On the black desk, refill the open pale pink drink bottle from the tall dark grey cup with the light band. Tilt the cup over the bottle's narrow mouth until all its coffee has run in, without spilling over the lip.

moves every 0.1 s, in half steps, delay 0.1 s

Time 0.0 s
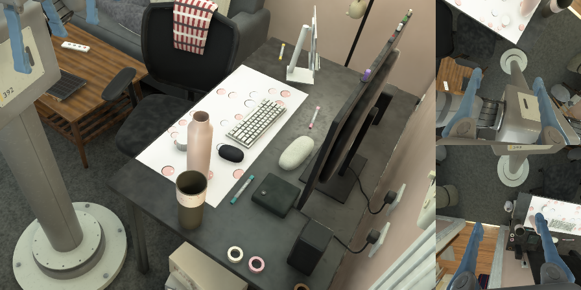C547 R417619417500600500524500597124e373588355 L432633490500600499476499403124e448606564

hold
R505506497502504501500
R515518492506508502500
R532538482513516504500
R550558471521526506500
R563574462527534508500
R568582459529538506500
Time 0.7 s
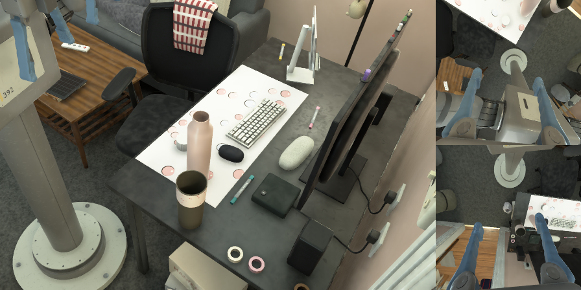C547 R422625415498600507533494594124e377597349 L432633490500600499476499403124e448606564

R570586460529540506500
R569586462529540506500
R567586463531540507500
R566584465531540507500
R564584466531540507500
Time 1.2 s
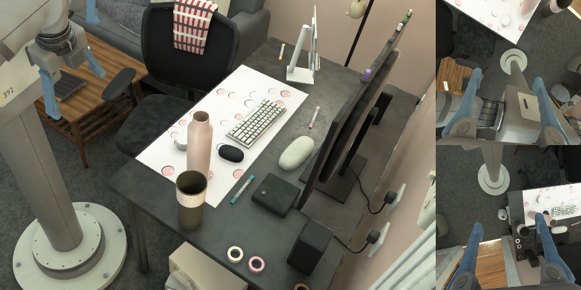C547 R434640408497597526555480581124e380612340 L432633490500600499476499403124e448606564

R563582468531540507500
R561582470531540507500
R558582471531540507500
R555582474531540507500
R555582476531540507500
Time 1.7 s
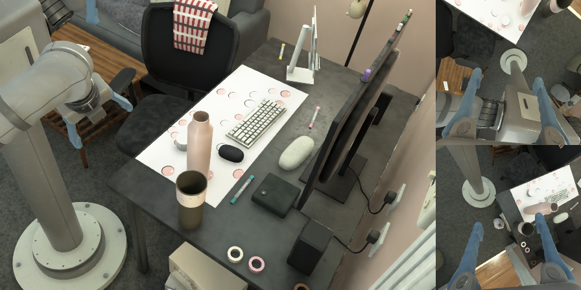C547 R447656402502589546575468558124e380631331 L432633490500600499476499403124e448606564

R552582478531542507500
R552580478531542507500
R550580479531542507500
R547578480531540507500
R545578482531540509500
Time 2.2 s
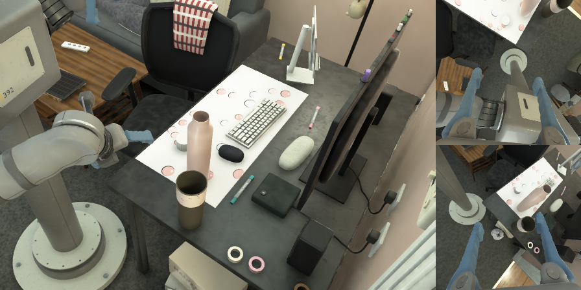C547 R457672397513578562589464527124e376648326 L432633490500600499476499403124e448606564

R544576486531540507500
R541576487531540507500
R539576488529542506500
R536576490529542506500
R536576490531542507500
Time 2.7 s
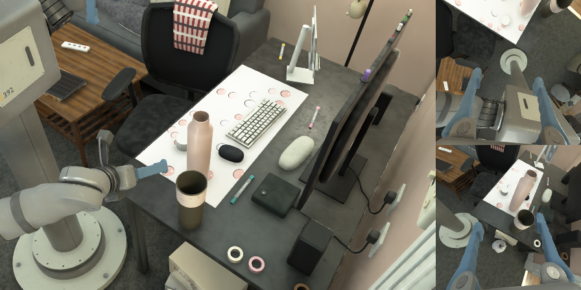C547 R466687395527564572594467495124e370662324 L432633490500600499476499403124e448606564

R534576491531540507500
R533576495531540507500
R530574496531540507500
R528574498531540507500
R526574497531542507500
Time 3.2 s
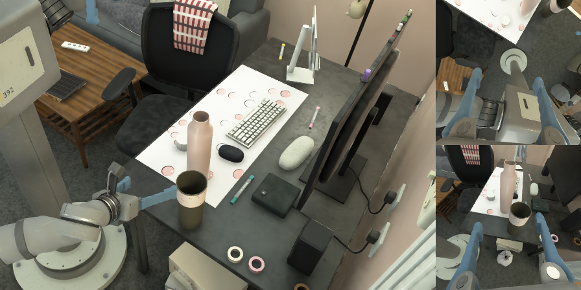C547 R473702393543551574590477463124e364675325 L432633490500600499476499403124e448606564

R523572500531542507500
R520572502531540507500
R518568503529538506500
R515560504526534505500
R512546503519526506500
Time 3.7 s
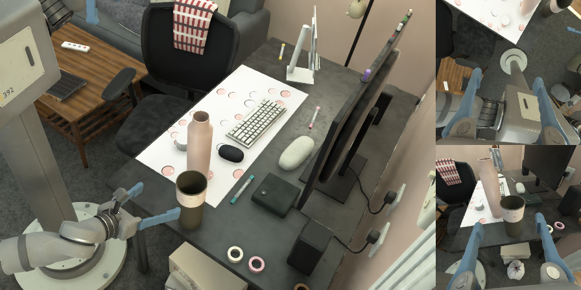C547 R477716393561539569577492437124e357687327 L432633490500600499476499403124e448606564

R506530502513518504500
hold
hold
hold
hold
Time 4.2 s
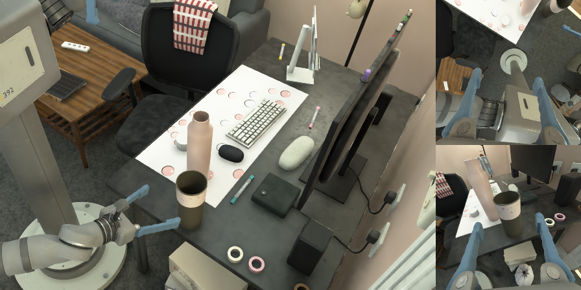C547 R479723394568534565569500428124e355691328 L432633490500600499476499403124e448606564

R507514506
R515530513
R530554527
R545572538
R560580553
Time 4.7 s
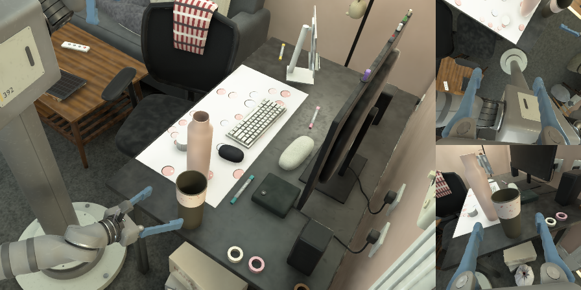C547 R482729397568534565569500428124e359696331 L432633490500600499476499403124e448605564

R570578562
R570566566
R568550566
R562534558e568516545
R555522549
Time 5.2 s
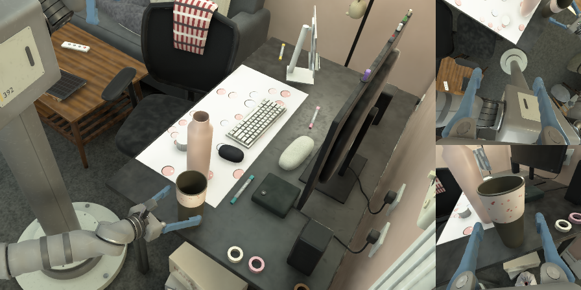C547 R496741409568534565569501428124e373704343 L432633490500600499476499403124e448605564

R541514537
R528508525
R516504515
hold
hold
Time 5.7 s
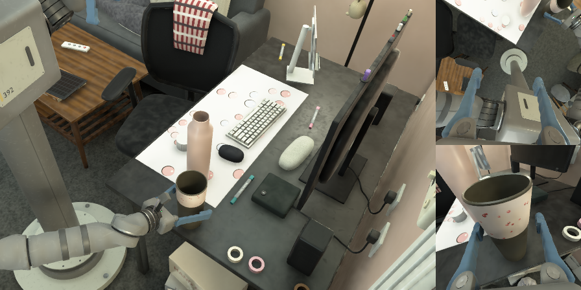C547 R501743414568534565569500428124e379705347 L432633490500600499476499403124e448605564

R500500500498500499460
R500500500500500500460
R500500500500500500460
hold
R500500500500500500460
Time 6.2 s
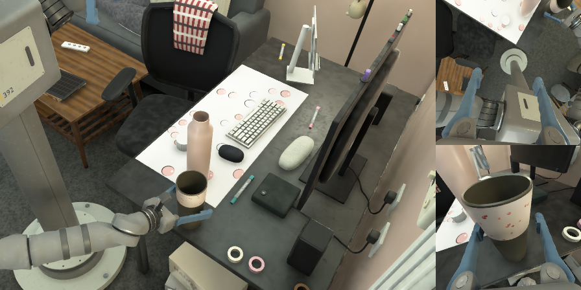C547 R501743415568534565569500428115e379705347 L432633490500600499476499403124e448606564

R500500500500500500460
R500500500500500500490
R500500500500500500490
R500500500500500500490
hold
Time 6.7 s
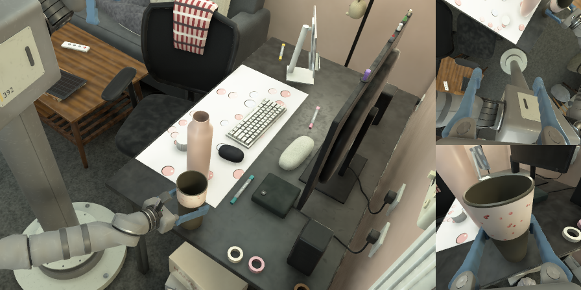C547 R501743415568534565569500428088e379705347 L432633490500600499476499403124e448606564

hold
hold
hold
R500490500
R500478500
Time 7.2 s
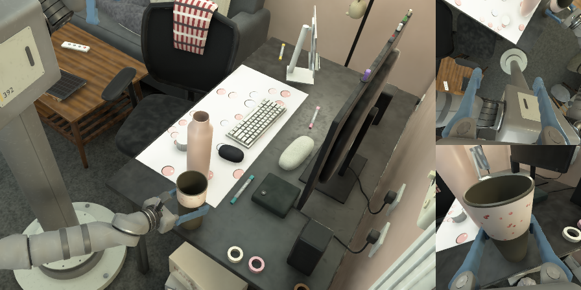C547 R501743415568534565569500428088e379705347 L432633490500600499476499403124e448606564

R505452504
R512426508
R524404511495500496500
R537390515492500491500
R551386519485500485500
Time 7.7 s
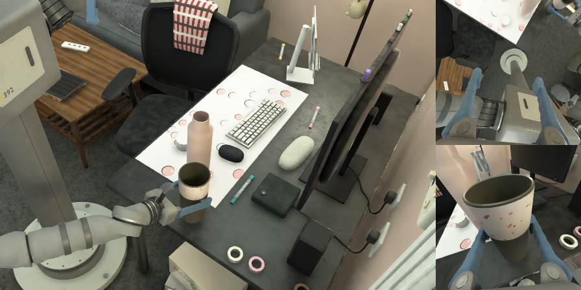C547 R504730416569534564569498427088e383696343 L432633490500600499476499403124e448605564

R562390524480500482500
R569396526475500478500
R573402527472500475500
R573408527469500470500
R569414528467500470500
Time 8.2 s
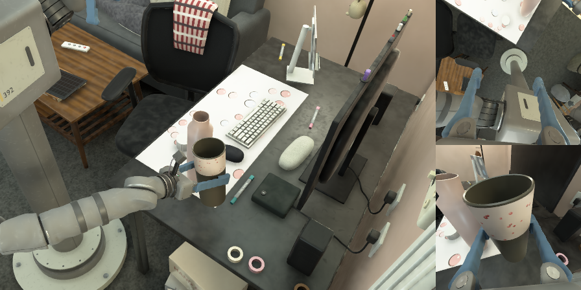C547 R518710421574534559567476430088e395681345 L432633490500600499476499403124e448605564

R562420530467500470500
R556428531467500470500
R545434532467500470500
R534440533469500470500
R522446533473500471500
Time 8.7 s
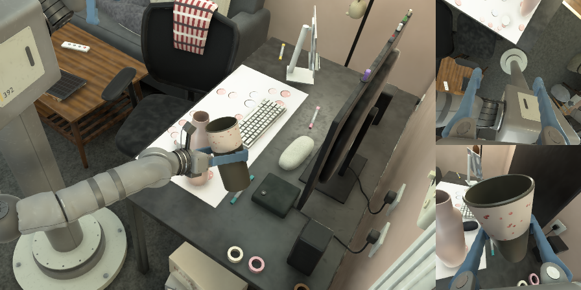C547 R528697428580530552559448438088e404674351 L432633490500600499476499403124e448605564

R510458530476500476500
R501468525481500480500
R496478515487500486500
R495488509492500491500
hold
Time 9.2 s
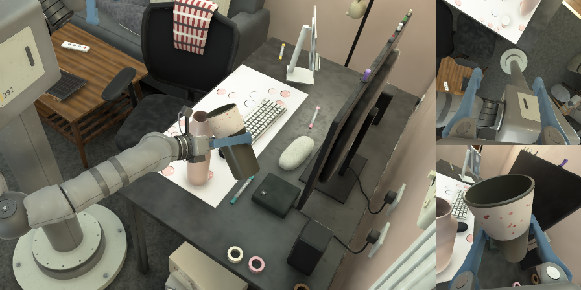C547 R529691432584526548552435445088e405677353 L432633490500600499476499403124e448605564

hold
hold
hold
R498494499495500496500
R498490499488500490500
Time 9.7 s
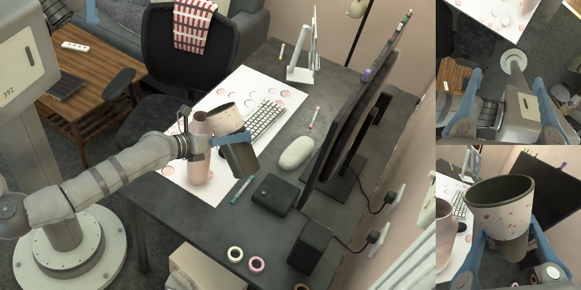C547 R529690432584525548551433446088e405678354 L432633490500600499476499403124e448606564

R495486503480500484500
R492484506476500476500
R485484515471500471500
R479488523468500468500e485564516
R476490524467500470500e480588532
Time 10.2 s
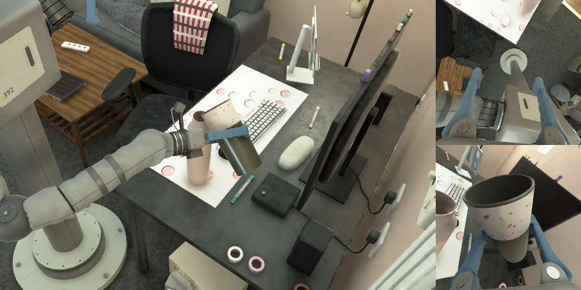C547 R527688433587521545542420456088e404681354 L432633490500600499476499403124e448606564

R479490521469500470500e475614551
R486488513472500473500e475612559
R493488504477500479500e479596558
R498488499484502485500e485566546
R498490499489500488500e491542531
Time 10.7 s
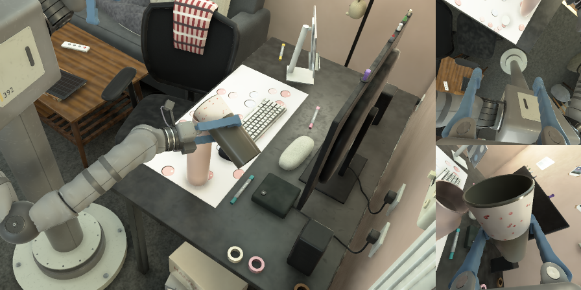C547 R524686437590513541525407474088e400702364 L432633490500600499476499403124e448606564

R500492500e494526521
R500492500493500494500e496518515
R499494502495500494500e496514513
R499494502495500494500e496514513
R498494501495500494500e497514512
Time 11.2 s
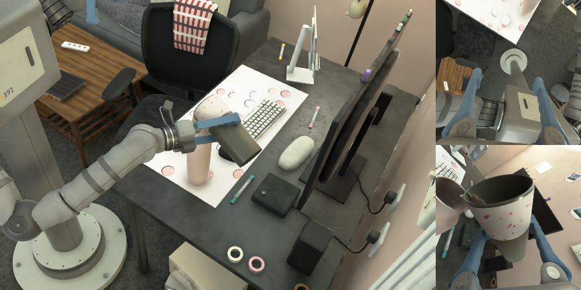C547 R524685437591511541522405477088e399705367 L432633490500600499476499403124e448606564

R498494501495500494500e497512512
R500494500493500494500e497510510
R501494498e500506508
R503494497493500496500
R503494497495500496500
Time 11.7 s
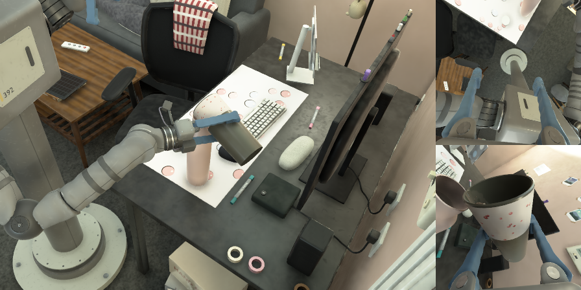C547 R524684437591509541519404480088e398708369 L432633490500600499476499403124e448606564

R503494497495500494500
R502494499495500494500
R501494498495500494500
R501496498495500496500e499504504
R501496496495500496500
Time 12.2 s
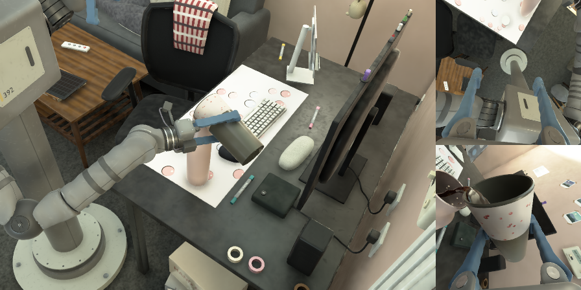C547 R525683436591508540516403483088e398708369 L432633490500600499476499403124e448606564

R502496499495500496500
R502496499
R500496500497500497500
R500496500
hold
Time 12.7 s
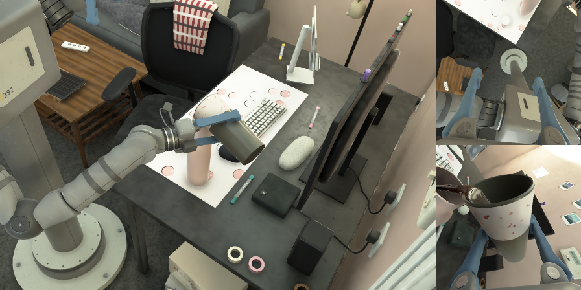C547 R525683436591507540514402486088e398708370 L432633490500600499476499403124e448606564

R500496500499500498500
Re498506508
R498496499497500497500
hold
R498496501
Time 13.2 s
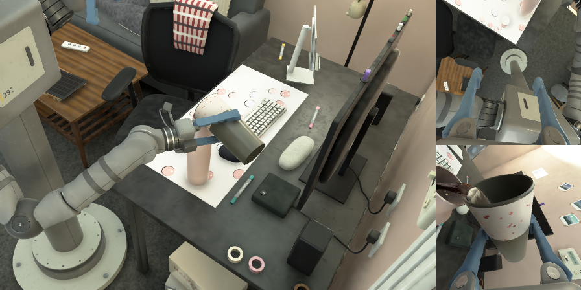C547 R525683436591506540513402487088e398709370 L432633490500600499476499403124e448606564

R499496502499500498500
Re500506508
R500496500497500497500
hold
R500496500
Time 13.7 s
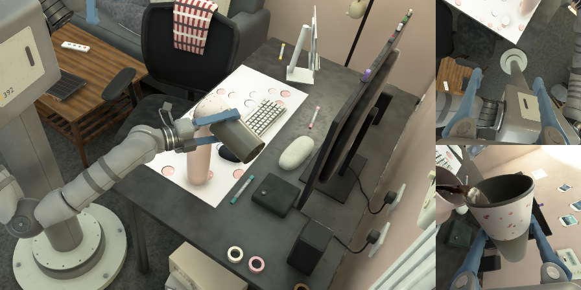C547 R525682436591506540512401488088e398709371 L432633490500600499476499403124e448606564

hold
R499496502497500497500e500506508
hold
hold
R498496499
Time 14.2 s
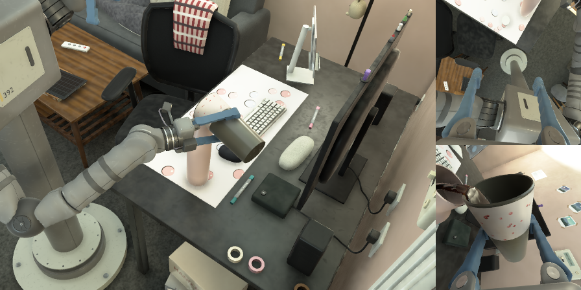C547 R525682436592505540510401489088e398710372 L432633490500600499476499403124e448606564

R498496499499500498500
Re498506506
R500498500497500497500
R499498502
R499498502
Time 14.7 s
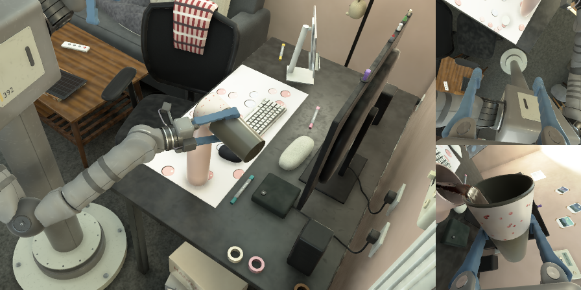C547 R525681436592504540509401490088e397711373 L432633490500600499476499403124e448606564

R499496502496500499500
Re500504506
R499496502497500497500
hold
R498496499
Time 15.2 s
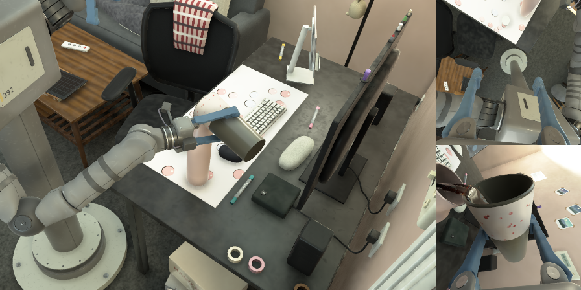C547 R525681436592504540508401492088e397712374 L432633490500600499476499403124e448606564

R498496499499500498500
hold
R500496500497500497500
Re500504506
R500496500
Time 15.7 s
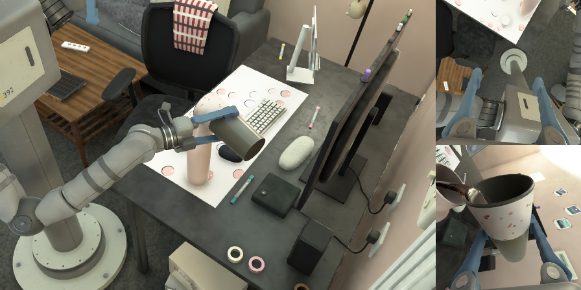C547 R524681436592503540506400493088e397712374 L432633490500600499476499403124e448606564

R499496502498500499500
R499496502497500497500
hold
R498496499497500497500
R498498499e498506508
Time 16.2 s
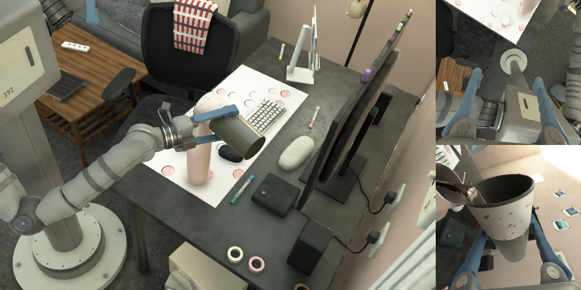C547 R524680437592503540505400495088e397712375 L432633490500600499476499403124e448606564

R498496499497500497500
R499496502
hold
R499496502497500497500
hold
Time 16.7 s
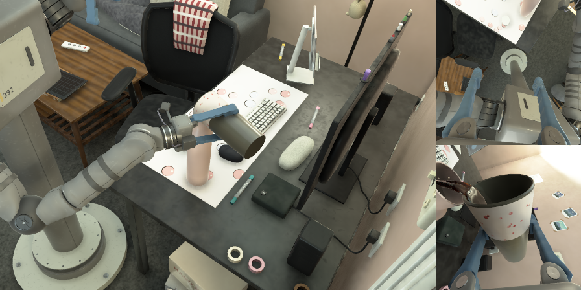C547 R524679437592502540504400496088e397713376 L432633490500600499476499403124e448606564

hold
hold
hold
R500498500e500506508
R500496500498500499500
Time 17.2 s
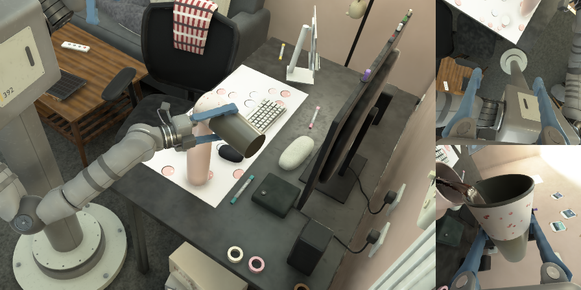C547 R524679437592501540503400497088e397713376 L432633490500600499476499403124e448606564

R499496502499500498500
R498496501497500497500
R498496501497500497500
R498496501497500497500e498506508
R499496502497500497500e499508510
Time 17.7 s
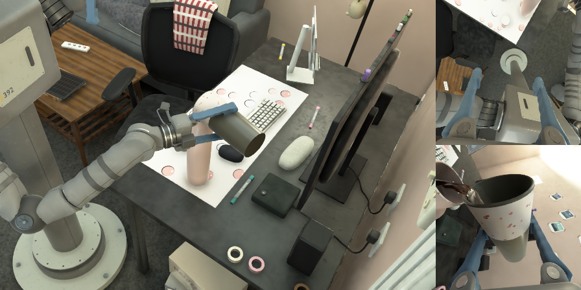C547 R524679437592501540501400499088e397714377 L432633490500600499476499403124e448606564

R499496504497500497500e499508512
R498494501495500496500e499506510
R498494501495500496500e498506508
R498494501495500496500
R497494503497500495500
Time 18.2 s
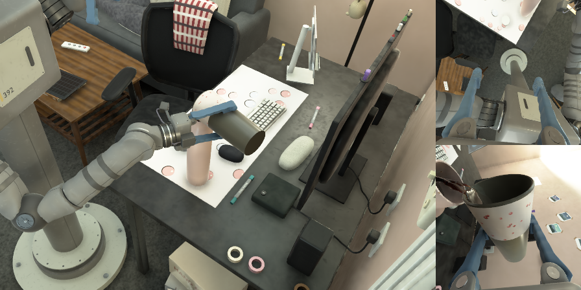C547 R524678437592500540499400502088e397715379 L432633490500600499476499403124e448606564

R497494503495500494500
R497494503495500494500e497508512
R496492505493500494500e498510514
R496490505492500493500e497510518
R494486507490500491500e497510516
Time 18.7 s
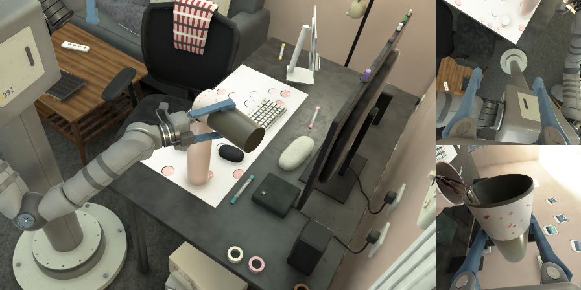C547 R523677438592498540496400505088e396716380 L432633490500600499476499403124e448606564

R494486507489500488500e497508512
R491486508487500488500e495508511
R493486508485500485500e495508509
R493484508485500485500e498506508
R493484508485500485500e498504506
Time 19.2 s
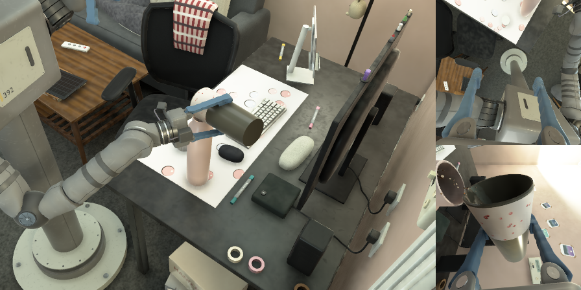C547 R522674440591493540487402514088e395718383 L432633490500600499476499403124e448606564

R491484508485500485500e497504503
R491484508485500487500e497504503
R492488506487500488500e498502501
R494490505
R497494503
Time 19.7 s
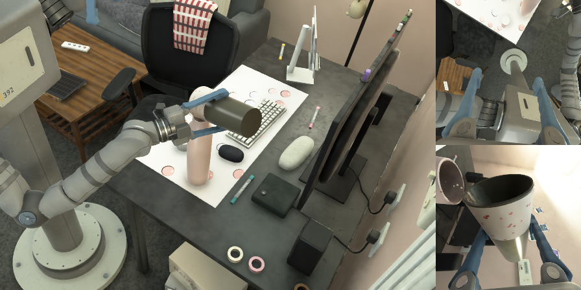C547 R520671441591489541478405523088e395719383 L432633490500600499476499403124e448606564

hold
hold
hold
R500500500
hold
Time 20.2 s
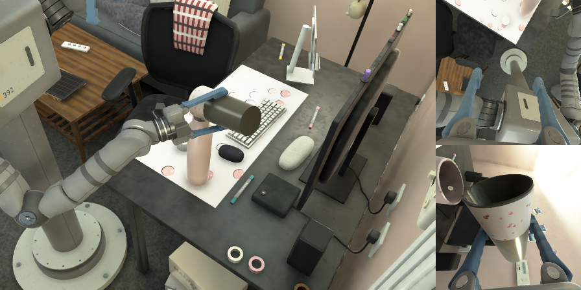C547 R520671441591489541478405523088e395719383 L432633490500600499476499403124e448606564

R500500500498500499500
hold
hold
hold
R500500500502500501500
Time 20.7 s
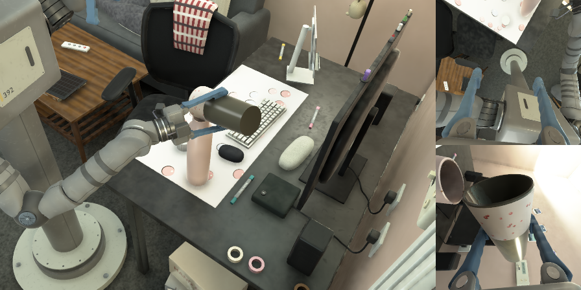C547 R520671441590489541478406524088e395719383 L432633490500600499476499403124e448606564

R504500495505500504500
R509504490510500509500
R519508478520500518500
R527512470528500527500
R531518463534500533500
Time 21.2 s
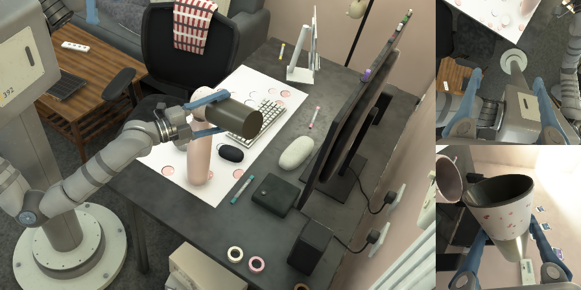C547 R522672439591492541483403518088e395718383 L432633490500600499476499403124e448606564

R534524462536500535500
R532530461538502536500
R530534463538502536500
R525538464538502534500
R521540464538500534500
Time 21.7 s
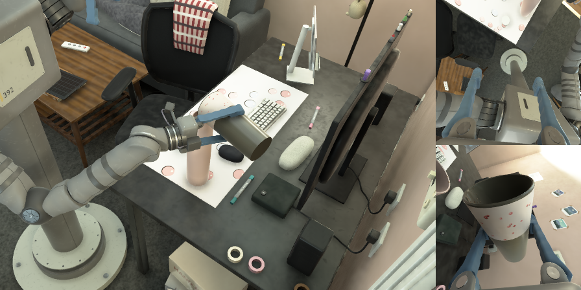C547 R528678431592505540510401490088e399715384 L432633490500600499476499403124e448605564

R517546463538500536500
R512548464538500536500
R508552465538500536500
R501554467538500536500
R496556470538502536500e496506501
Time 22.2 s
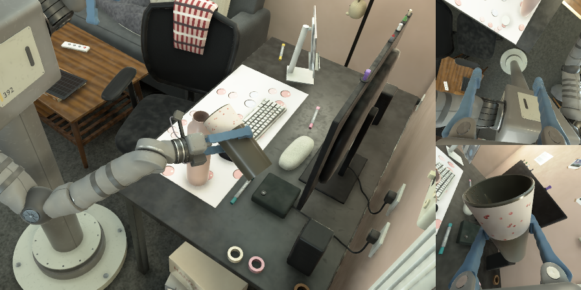C547 R531686425589515542531410468088e400714383 L432633490500600499476499403124e448605564

R489560472538502536500e491510502
R482562474538500536500e487512501
R478566475538500536500
R469568477538500536500
R464570481538500536500
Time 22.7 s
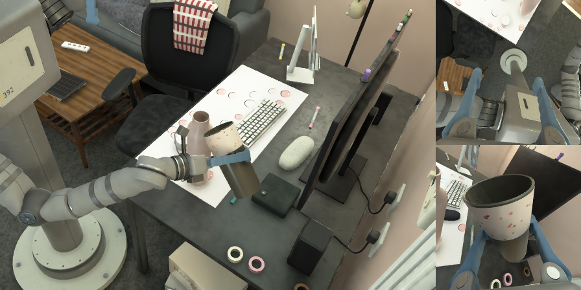C547 R528698419584525547550432447088e398716383 L432633490500600499476499403124e448606564

R455572483538500536500
R451574484538500536500
R444578486538500536500
R438580490538500536500e454536499
R431586493538500536500
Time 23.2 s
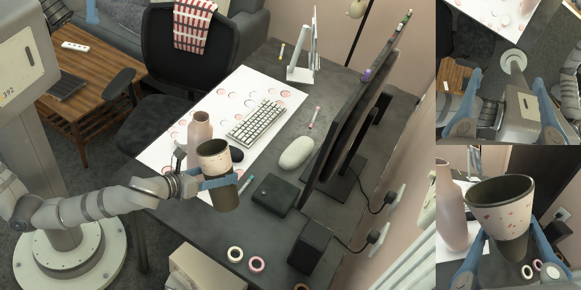C547 R519713416577532555563461433088e392721381 L432633490500600499476499403124e448606564

R426592495538500534500
R424600497538500534500
R425606499535500531500
R442602498525500522500e449534512
R459590497e463526514
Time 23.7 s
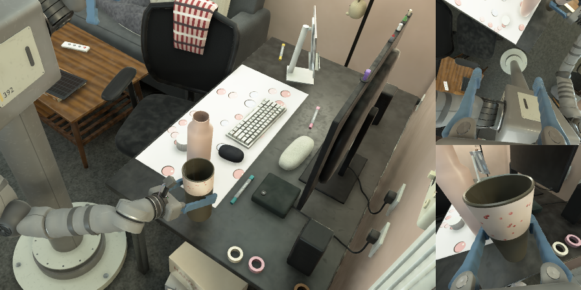C547 R504734415569534563568497427088e378730382 L432633490500600499476499403124e448606564

R478566496e478516512
R490542497e490508507
R496522499499500502500e497502503
hold
R500502500
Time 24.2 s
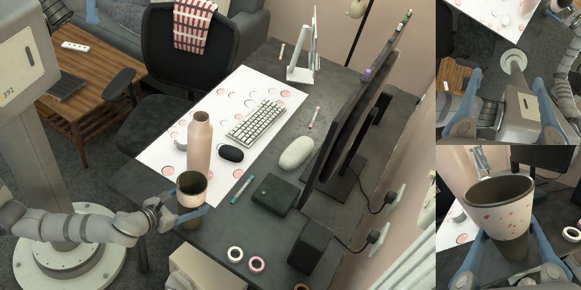C547 R501743415568534565569500427088e375732384 L432633490500600499476499403124e448606564

hold
hold
R500500500500500500536
hold
hold
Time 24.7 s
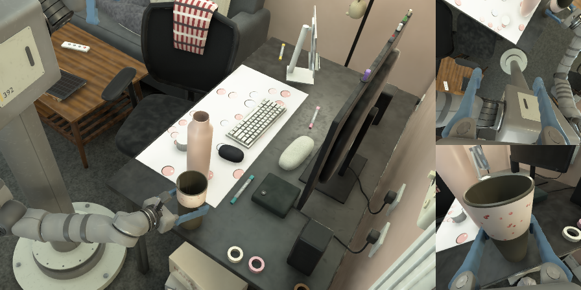C547 R501743415568534564569500427088e375732384 L432633490500600499476499403124e448606564

hold
hold
hold
hold
R492498493
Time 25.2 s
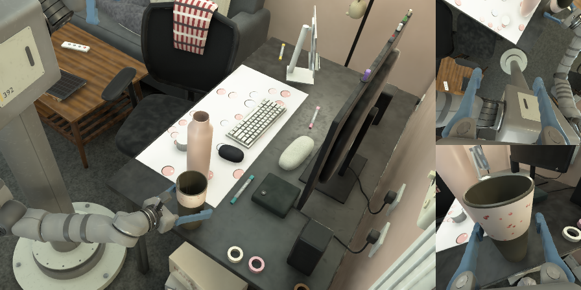C547 R501743415568534564569500427124e375732384 L432633490500600499476499403124e448606564

R478496481
R456488458
R433478437
R418462424e433506445
R413446419e430500440
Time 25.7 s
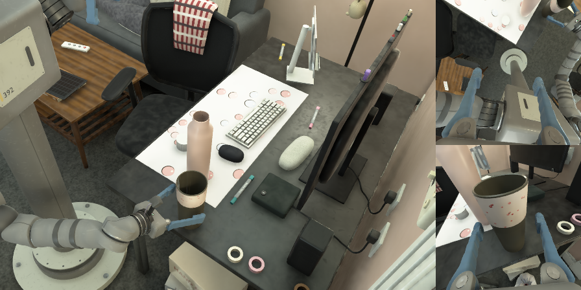C547 R493740406569535564568500427124e367733377 L432633490500600499476499403124e448606564

R416434424e436494440
R423424428e444488440
R438428442e459486449
R453440459
R473462478
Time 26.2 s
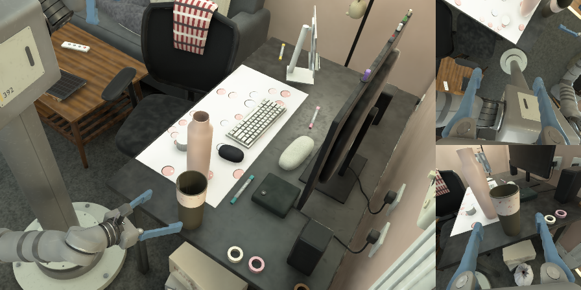C547 R479728394569535564568500427124e357732368 L432633490500600499476499403124e448606564

R487480488
R495492494
hold
hold
hold
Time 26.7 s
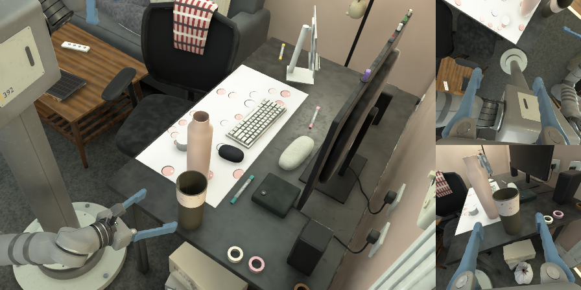C547 R477724391568535564569500427124e356731365 L432633490500600499476499403124e448606564

hold
hold
hold
hold
hold
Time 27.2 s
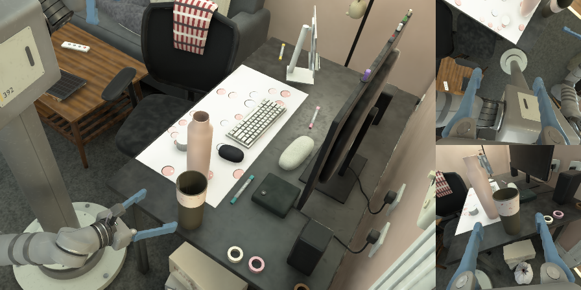C547 R477725391568534564569500427124e356731365 L432633490500600499476499403124e448606564

hold
hold
hold
hold
hold
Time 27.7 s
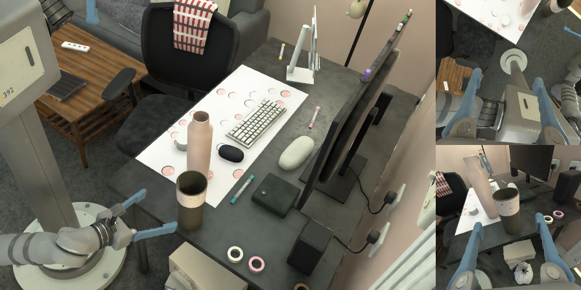C547 R477725391568534564569500427124e356731365 L432633490500600499476499403124e448606564

hold
hold
hold
hold
hold
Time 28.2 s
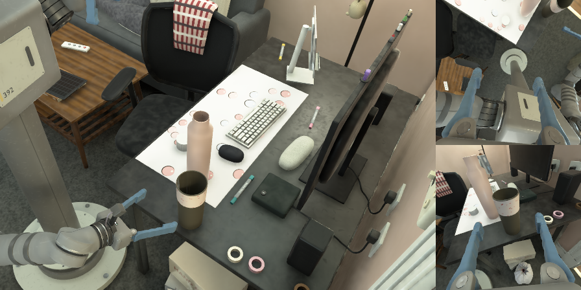C547 R477725391568534564569500427124e356731365 L432633490500600499476499403124e448606564

done
